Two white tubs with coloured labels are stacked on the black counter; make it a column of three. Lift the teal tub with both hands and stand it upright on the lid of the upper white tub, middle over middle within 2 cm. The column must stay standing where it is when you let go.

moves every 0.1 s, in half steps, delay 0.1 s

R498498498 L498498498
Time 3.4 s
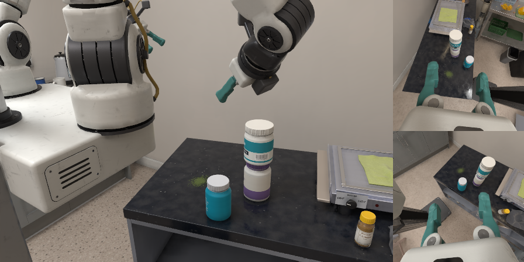C524 R520544399482565573588478541072e473455362 L466538514575563478462513408072e400465463

R504500503496500497500 L501506492501498504500
R512500511489498491500 L508520483500494512500
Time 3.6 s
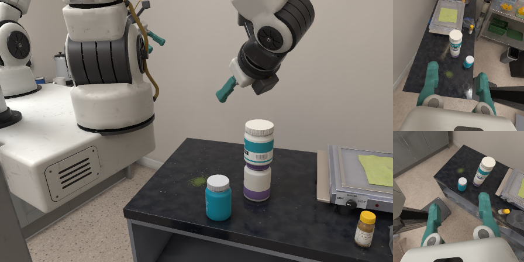C524 R520544399482565573588478541072e473455362 L466538514574563478462513408072e400465463

R524502525480496487500e499490583 L516538470501488522500
R532504540474494483500 L525550460502482530500
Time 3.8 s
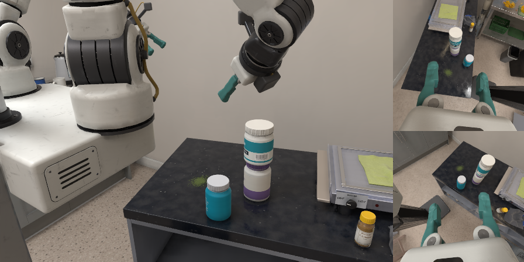C524 R521544400483569570587477543072e473454365 L467541512572567480464511407072e401465462

R536508556470490484500 L530558454507480533500
R535512566470488486500 L534560449511480535500
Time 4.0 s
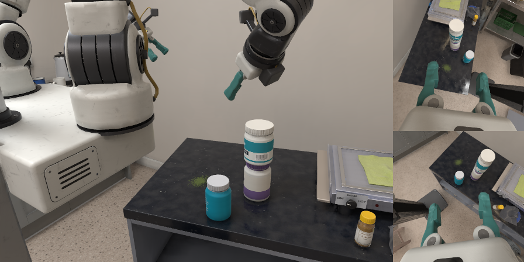C524 R525545405486577563585477547072e473453375 L470546508566574485469508405072e403464460

R530518573473486492500 L533560445517480534500
R523528580473484498500 L534560441522480531500
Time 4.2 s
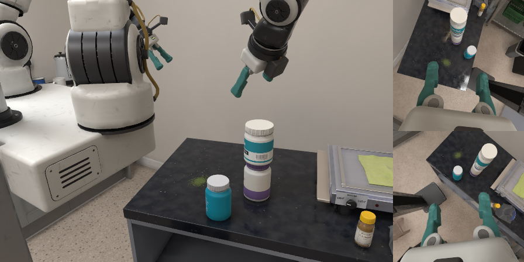C524 R528546412486583554582479554072e473454383 L474553504557581492474509404072e406463457

R514542589476482505500 L535560443528482527500
R507556594482482513500 L537562445531486522500
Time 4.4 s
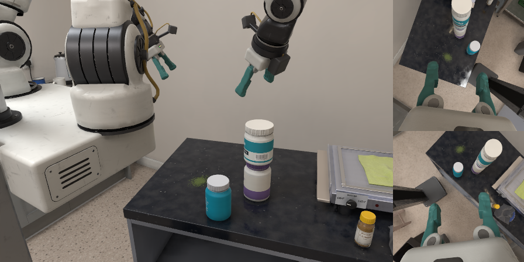C524 R530549420483588545578484560072e474457395 L477559498549587502479513403072e410463454

R499568595489484520500 L537564447532488516500
R492576590493486525500 L537564447536490511500
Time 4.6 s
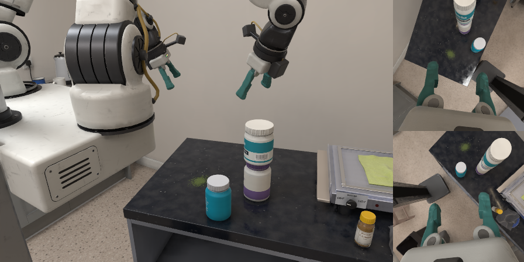C524 R531555429476589538575492566072e477462407 L481565493542590513482522404072e415463450

R483580583498488531500 L536564449537492505500
R476584578503492534500 L534564449536496499500
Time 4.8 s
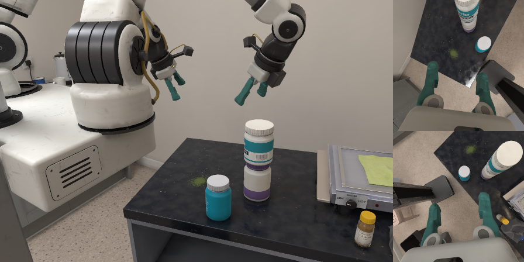C524 R530563438466588534572501569072e482470416 L485572488539589524484532407072e422465446

R470586575507496537500 L530568452535500493500e570546468
R467586573509498539500 L530570456533502490500e565554487
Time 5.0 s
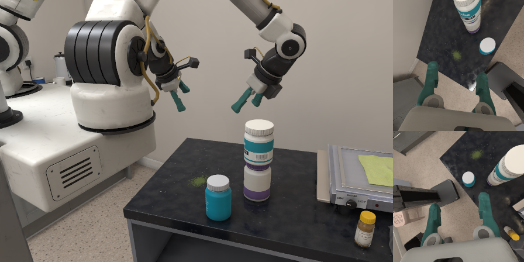C524 R528571446455583534570509571072e487478422 L488578484539585535486543411072e430468440

R466578565511502537500 L527568460529504488500e558558498
R467568557513504535500 L525564464524504487500e554560499
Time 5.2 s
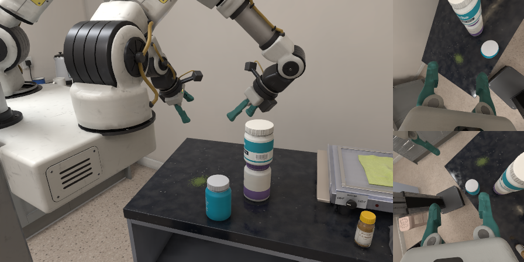C524 R525580452444575535567517572072e493487426 L492585479543579543487553416072e436473438

R474554544512506529500 L518552471520504487500
R480540533511506521500 L511540476515504490500
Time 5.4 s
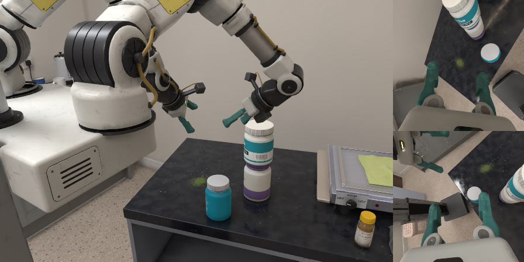C524 R522586458436567538566522572072e498495428 L494591476547574549488560421072e441478438

R487522520508504513500 L506524483509504493500
hold
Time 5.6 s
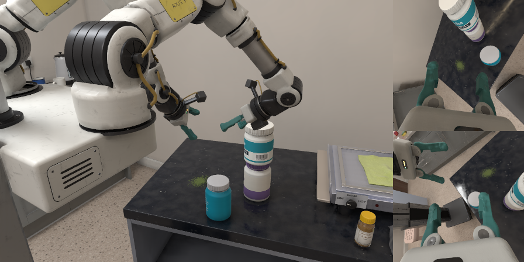C524 R521590461433561541566524572072e501501428 L496594474549570551489564424072e445483438

hold
hold
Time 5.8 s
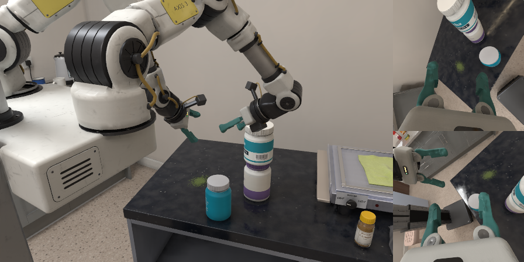C524 R521591461431559542565524572072e502503428 L496595474550569552489565424072e446485438

hold
hold
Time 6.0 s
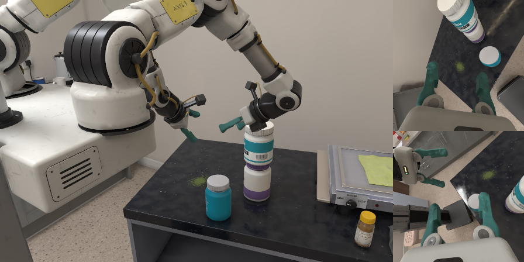C524 R521591461432559542566524572072e502503428 L496595474551569552489564424072e446485438

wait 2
R496496499 L494498501
hold
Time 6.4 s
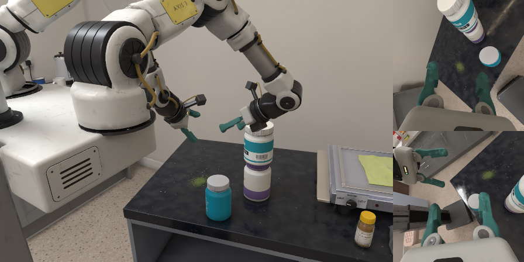C524 R521591461432559542566524572072e502503428 L496595474550569552489564424072e446485438

hold
L498498498
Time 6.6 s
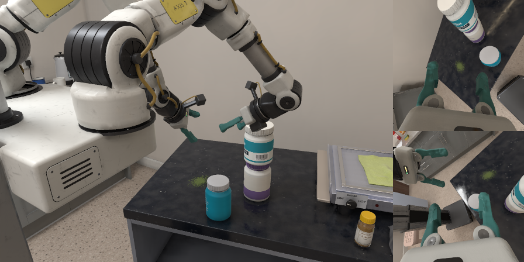C524 R521590461432560543566524572072e502502428 L496595474550569552489564424072e446485438

hold
R496500499
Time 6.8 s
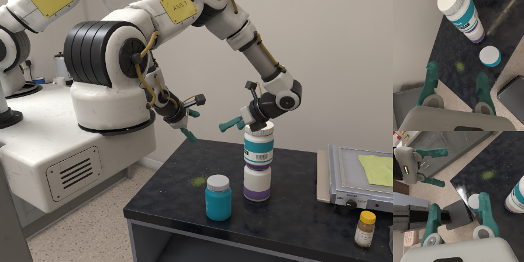C524 R521590461432560542566524572072e502502428 L496595474550569552489564424072e446485438

R496506499e498512502 L496506499e500508502
R496520499e498524502 L496520501e500522502
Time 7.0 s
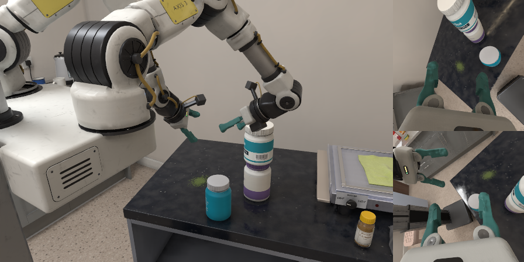C524 R520591461432560543566524572072e502502428 L496595474550569552489564424072e446485438

R496534501e498540502 L496536501e500538502
R498548500e502552502 L498548500e502550502
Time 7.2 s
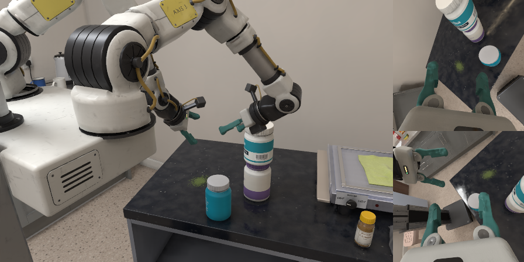C524 R520593461432560542566524572072e502504429 L496598474550569552489564424072e446486438

R498556500e502558502 L498556498e504556503
R498554498e504556499 L498554498e504556503
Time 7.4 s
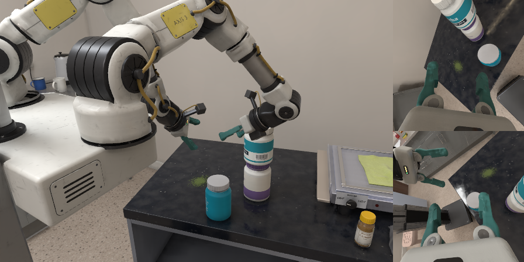C524 R521598461432560542566524572072e502509429 L496603474550569552489564424072e446491438

R496548499e502550500 L496550499e502550502
R496544499e500546500 L496544499e500546500
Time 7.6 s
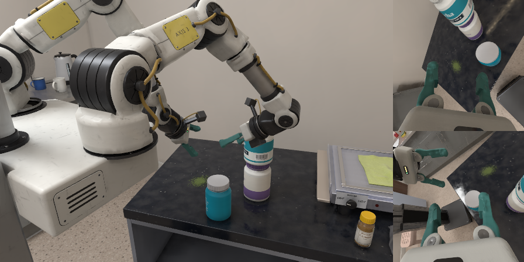C524 R521604461432559542566524572072e502515429 L496609474550569552489564424072e447497438

R496542499e500546500 L496542499e500544500
R496542499e500546500 L498542500e500544500
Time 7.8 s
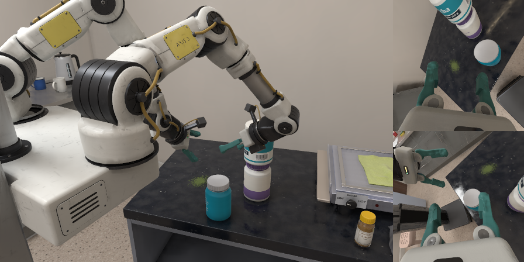C524 R520608461432559543566524572072e502519429 L496613474550569551489564424072e447501438

R498544498e500546500 L498544500e500546502
R498542500e500546500 L498542500e500546502
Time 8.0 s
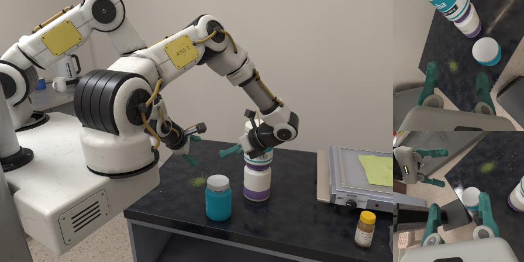C524 R520613461432560543566524572072e502523429 L496617474550569552489564424072e447506438

R498542500e500546500 L498542500e498544502
R496540501e498544500 L498538498e498542500
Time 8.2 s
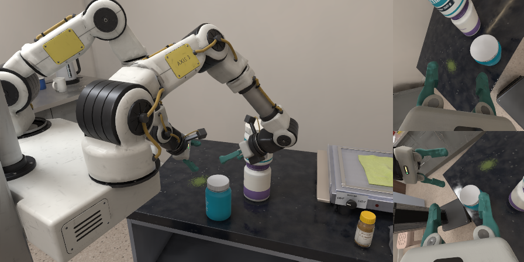C524 R520617461432560543566524572072e502528429 L496622474550569552489564424072e447510438

R496532499e498538500 L496532499e496536499
R498520498e498526498 L496520499e494524497
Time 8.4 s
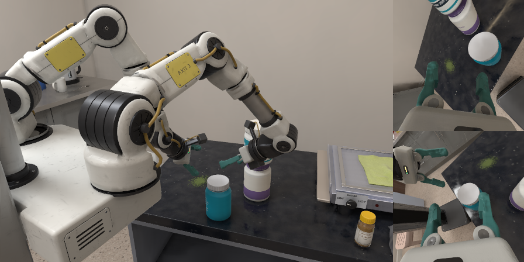C524 R520621461432560542566524572072e502532429 L496626474550569552489564424072e447514438

R498506498
hold
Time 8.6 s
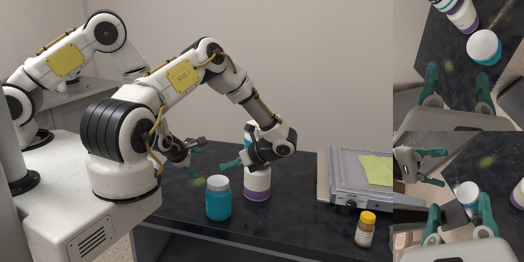C524 R520623461432560542566524571072e502535429 L496628474550569552489564424072e446517438

hold
hold
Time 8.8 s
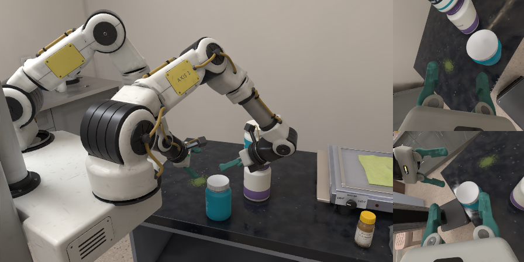C524 R520623461432560543566524572072e501535428 L496627474550569552489564424072e446517438

hold
R496522501 L498524500
R496550503 L500550500
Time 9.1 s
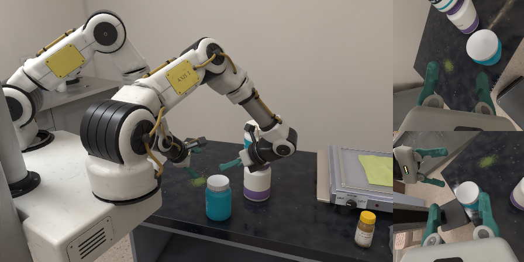C524 R520623461432560542566524572072e502535428 L496628474550569552489564424072e446517438

R496578503 L500578500
R498590502 L500588500
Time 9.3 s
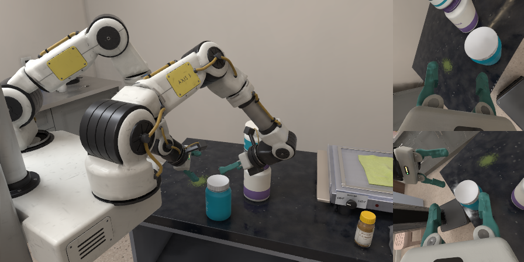C524 R520627461432560542565524572072e503539429 L496632474550569552489564424072e448521439

R494596501 L502596498
R492596503 L504596497
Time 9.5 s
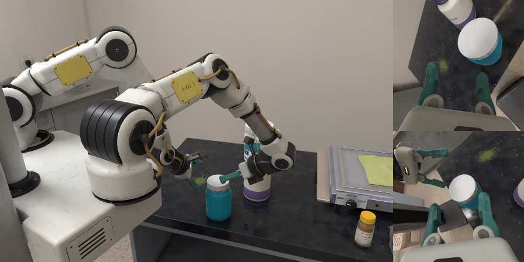C524 R520636462431559542565524572072e505546429 L496641474550569552489564424072e452528440

R487586508 L508586497
R483572512 L514572496
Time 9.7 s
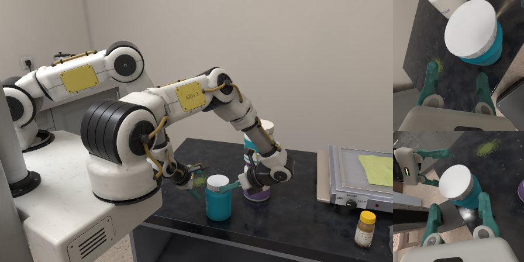C524 R520645462431559542565525572072e506554428 L497650474550569552489564424072e454538441

R480550517 L522550495
R478532517 L525532493
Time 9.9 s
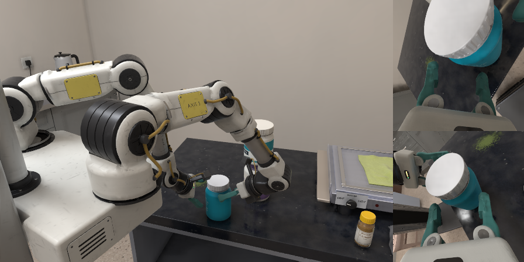C524 R519653463431559542565525572072e507560427 L498658474550569552489565424072e456545441

R474514516 L525512493
R473504512 L521504491
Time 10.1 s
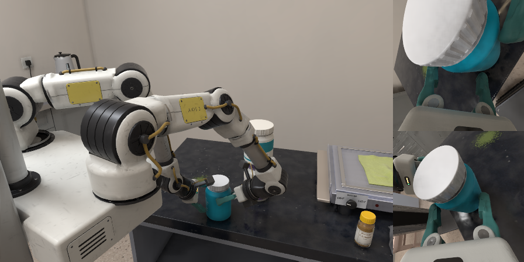C524 R517657465431559542565524572072e506564427 L501662473550569552489565424072e456549440

R481500507 L513498494
R482500504
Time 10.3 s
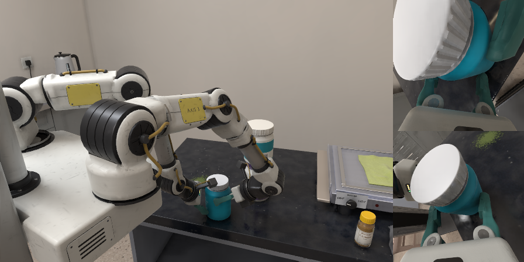C524 R515657466432560543566524572072e505563428 L502662473550570552489564424072e457551439

hold
hold
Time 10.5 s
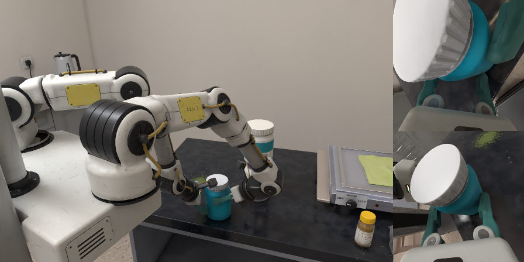C524 R515657466433560543566523571072e505563428 L502662473549570552489564424072e457551439

R484488504 L512484496
R486472504 L512466496
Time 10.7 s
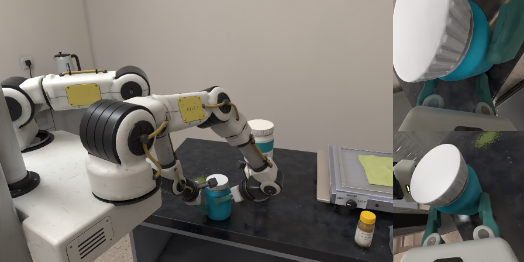C524 R515657466433560543566523571072e505563428 L502662473549570552489564424072e457551439

R487446506 L512442496
R484424504 L510420497
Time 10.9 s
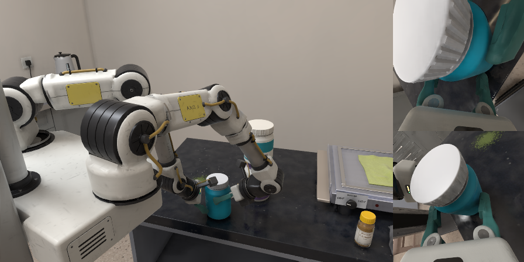C524 R515655466433560543567523571072e505560429 L503661473549570552489564424072e457549439

R484402504 L510398497
R487390506500498502500 L510384497502504498500
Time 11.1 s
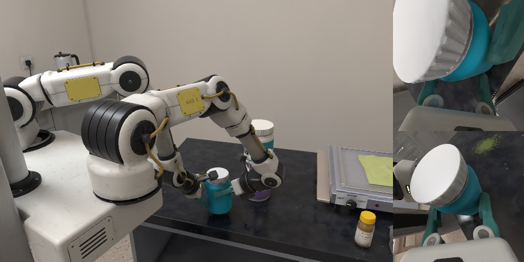C524 R516649466433560543567523571072e504554430 L503654473549570552489564424072e456542439

R489382506 L514378500
R489382508501500504500 L516376500502506498500
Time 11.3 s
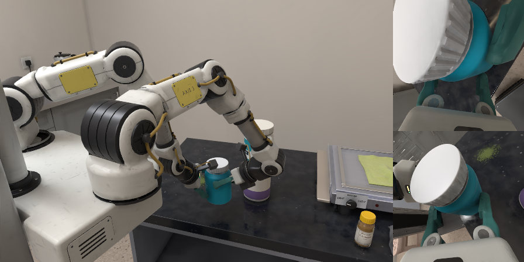C524 R516638466434561544567523570072e502545431 L503644473549570552489564424072e454533438

R491380509501504504500 L516376502500510498500
R491382511501506504500 L519376506500512498500
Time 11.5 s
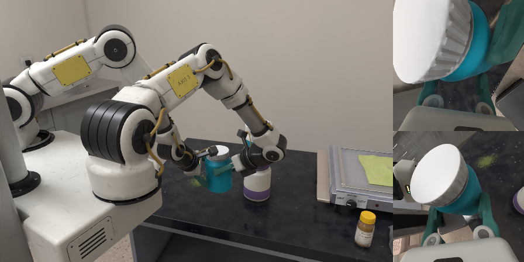C524 R516627466434561544568523570072e500536430 L504632474550570551488564424072e450523436

R496382513500508502500 L521376507502514498500
R498382514500510502500 L525378509502516498500
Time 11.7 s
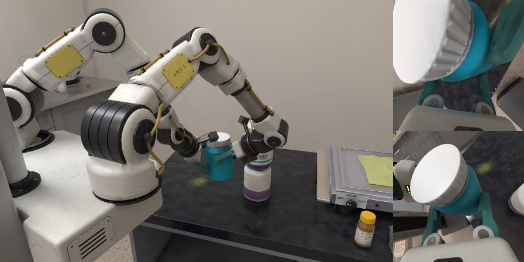C524 R517616467435560547570523567072e497527428 L505621474551570549486563424072e445514435

R502382516500514502500 L532378512502520498500
R507388521501516504500 L537382517502524498500
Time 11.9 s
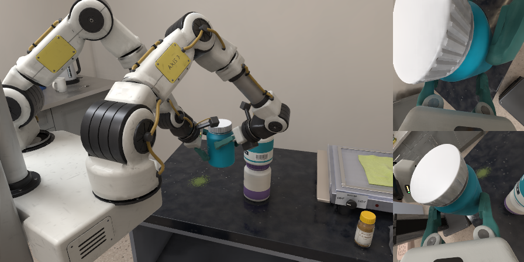C524 R518604468438561549573523564072e494520426 L506610476553570547482564425072e439507434

R516394530501520504500 L548388526502528498500
R527402537501524504500 L557398533502530498500
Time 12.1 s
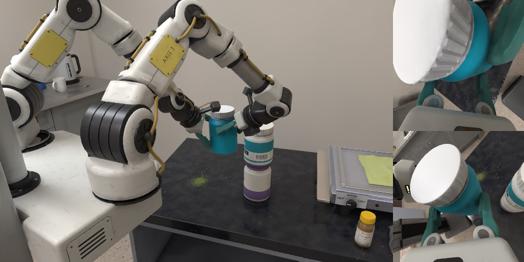C524 R520594469441561554577523559072e491513422 L509599478556570543477564426072e434502433

R543420547500526502500 L572416543500532498500
R556440557500524502500 L585436549499532496500
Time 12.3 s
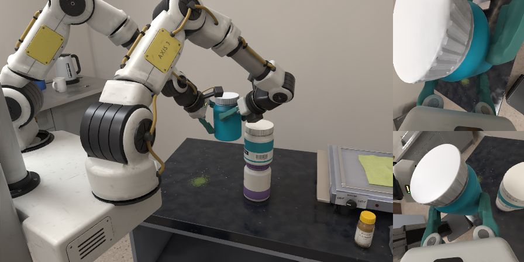C524 R524584472446560559582523552072e490509419 L513590482560570538470564429072e431500435

R567466564500520502500 L596462556501526496500e539546551
R572486569502514502500 L598482555501520496500
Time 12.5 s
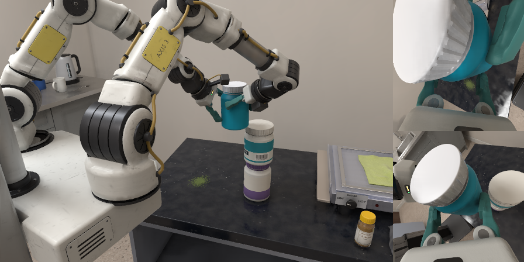C524 R530578476452561563587524543072e490509419 L521584487564571531463563432072e431502441

R567502562502510502500 L591496548502514498500
R558508553 L578504538502510498500
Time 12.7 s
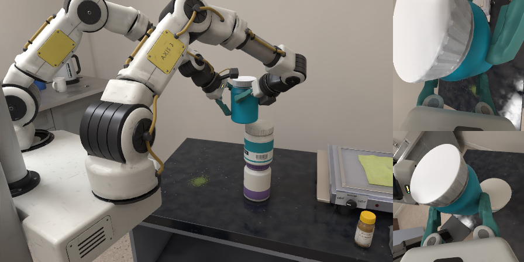C524 R539577482456561566589524538072e494513421 L530582494565571527459563434072e436507444

R540508543 L560504526
R523506533 L543502516
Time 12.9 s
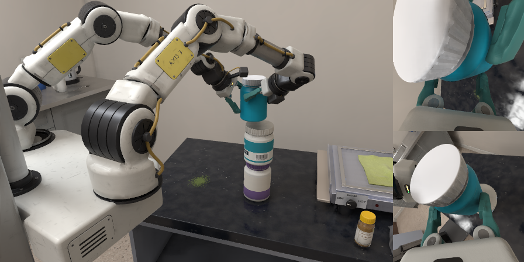C524 R546578487457560567590524536072e499519422 L537583499566571525457563435072e442514447

R505502522 L525498505
hold
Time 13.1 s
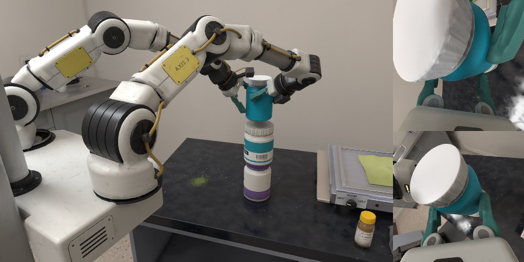C524 R550579490457560567590524535072e503524422 L542584502566571525457563436072e445520448

hold
hold
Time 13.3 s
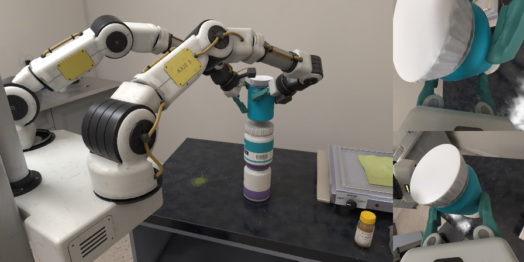C524 R551579491458560568590524535072e504525422 L543585503566571525457563436072e445521448

hold
L505494489
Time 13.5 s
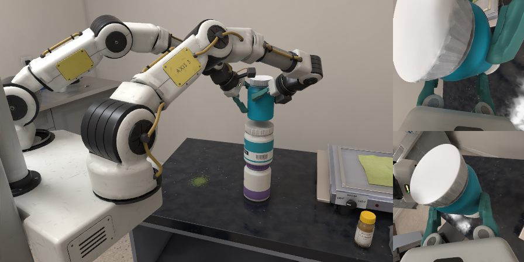C524 R551579491458560568591523535072e504525422 L542584502566571525457564436072e445521448

R487500508 L505498489
R485506506 L504504487
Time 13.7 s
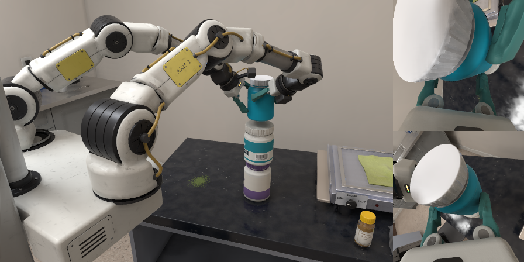C524 R551579491458560568591523535072e504525422 L543584502566571525457564436072e445521448

R484514504503498504500 L502510486
R484520502 L502516486502502500500
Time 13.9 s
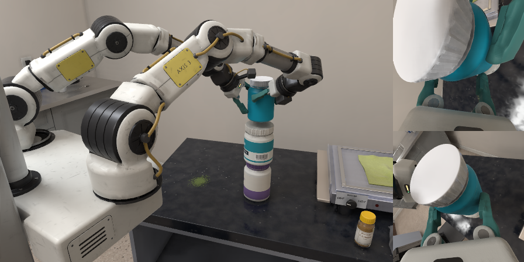C524 R551580491458560568591523535072e504526423 L543586502566570525457564436072e446522448

R484522504 L502518486
R485520506 L504516487
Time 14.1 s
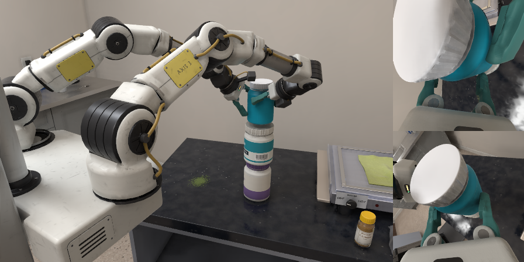C524 R551583490458560568590524535072e504526423 L542588502566571526457564436072e446522448

R485514506 L505510489
R485508506 L505506489
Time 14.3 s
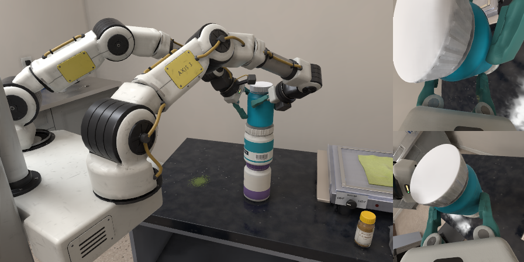C524 R551585490458559568590524535072e505527423 L542590502565571526456564436072e446523449

R485504506
hold
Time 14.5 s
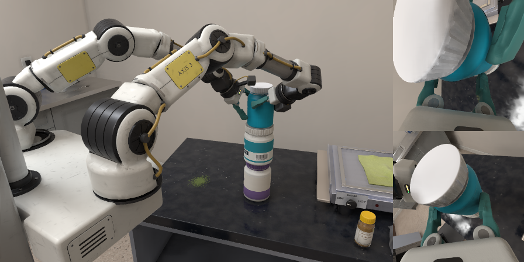C524 R551585490458559569590524535072e505528423 L542590502566571526456564437072e446523449

L505500489
hold
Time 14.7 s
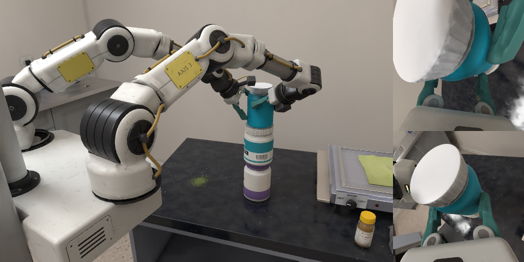C524 R551585490458559569590524536072e505528423 L542590502566571526456564437072e447524449

hold
R490502501 L497500496
R497502492 L488500502
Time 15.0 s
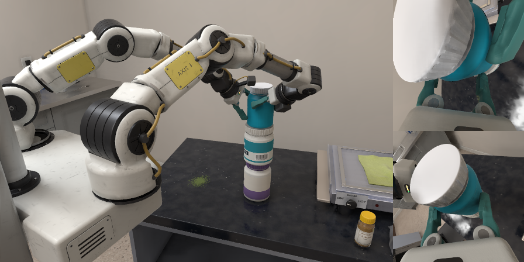C524 R551585490458559569590524536072e505528423 L542590502566571526456564437072e447524449

R503500475 L471498512
R506496453 L452492521
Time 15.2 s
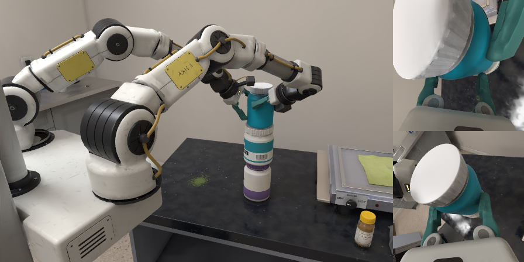C524 R551586489457559568590524536072e505528423 L541591502566570525456564437072e446523449

R503482431 L430480521
R495470418 L417470515
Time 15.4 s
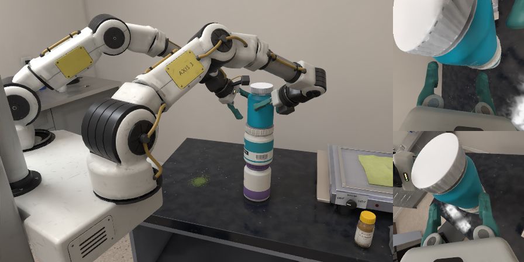C524 R552585485456559568590524536072e505527422 L537590504566570526456564437072e443520451

R486458413 L410460506
R477454418 L415456497
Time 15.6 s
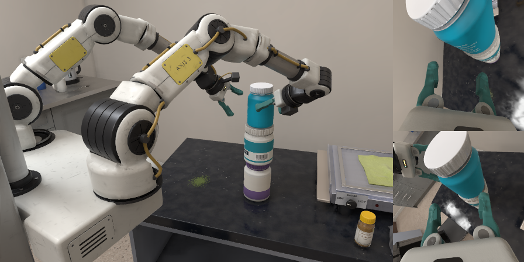C524 R552583476457559568590524536072e505522420 L529587506567570526457564437072e438514454

R477456431e476456483 L428458491
R477464449 L444466491
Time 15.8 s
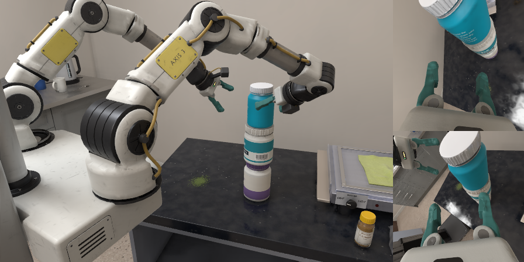C524 R550578469457559569590524536072e502517417 L521583505567570526457565437072e431508455

R486476472 L467478494
hold
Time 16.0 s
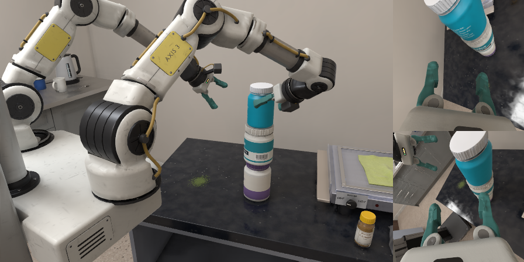C524 R548575464457559569590524536072e500513416 L516580504567570526457565437072e426503454

hold
R498498498
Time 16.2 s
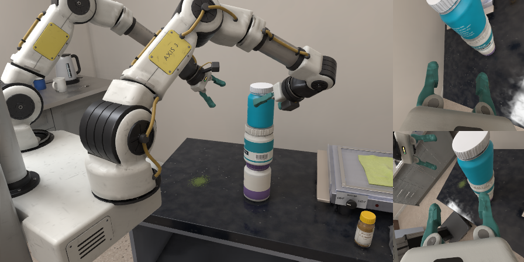C524 R548575464457559568590524536072e499512416 L516579504567570526457564437072e425502453

L496498499
hold
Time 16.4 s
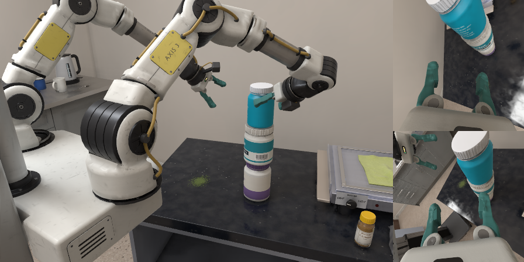C524 R548575464456559568590525536072e499512416 L516579504566570525456564437072e425502453

R494498499
hold
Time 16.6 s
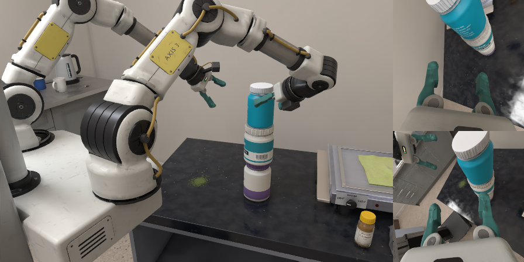C524 R548575464456559568590525536072e499512415 L516579504567570525456564437072e425502453

hold
hold
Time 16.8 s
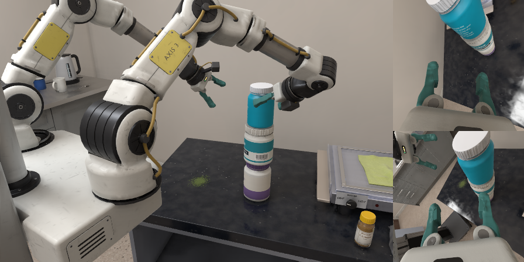C524 R548575464456559568590525536072e499512416 L516579504567570525456564437072e425502453

hold
hold
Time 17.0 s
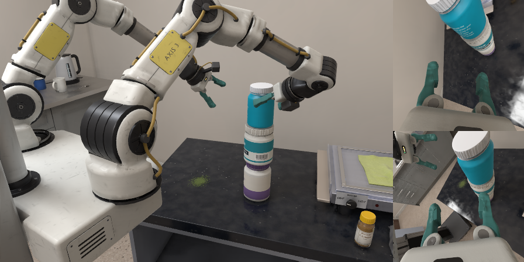C524 R548575464456559568590525536072e499512416 L516579504566570525456564437072e425502453

hold
hold
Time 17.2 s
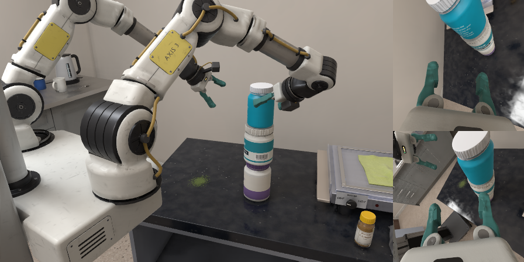C524 R548575464456559568590525537072e499512416 L516579504566570525456564437072e425502453

hold
hold
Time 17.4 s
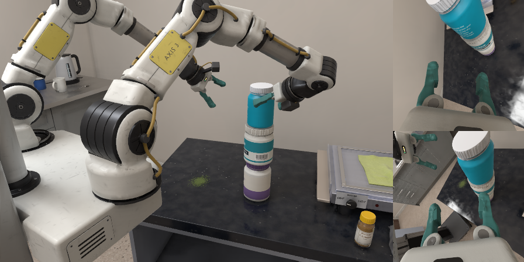C524 R548575464456559568590525537072e499512416 L516579504566570525456564437072e425502453

done
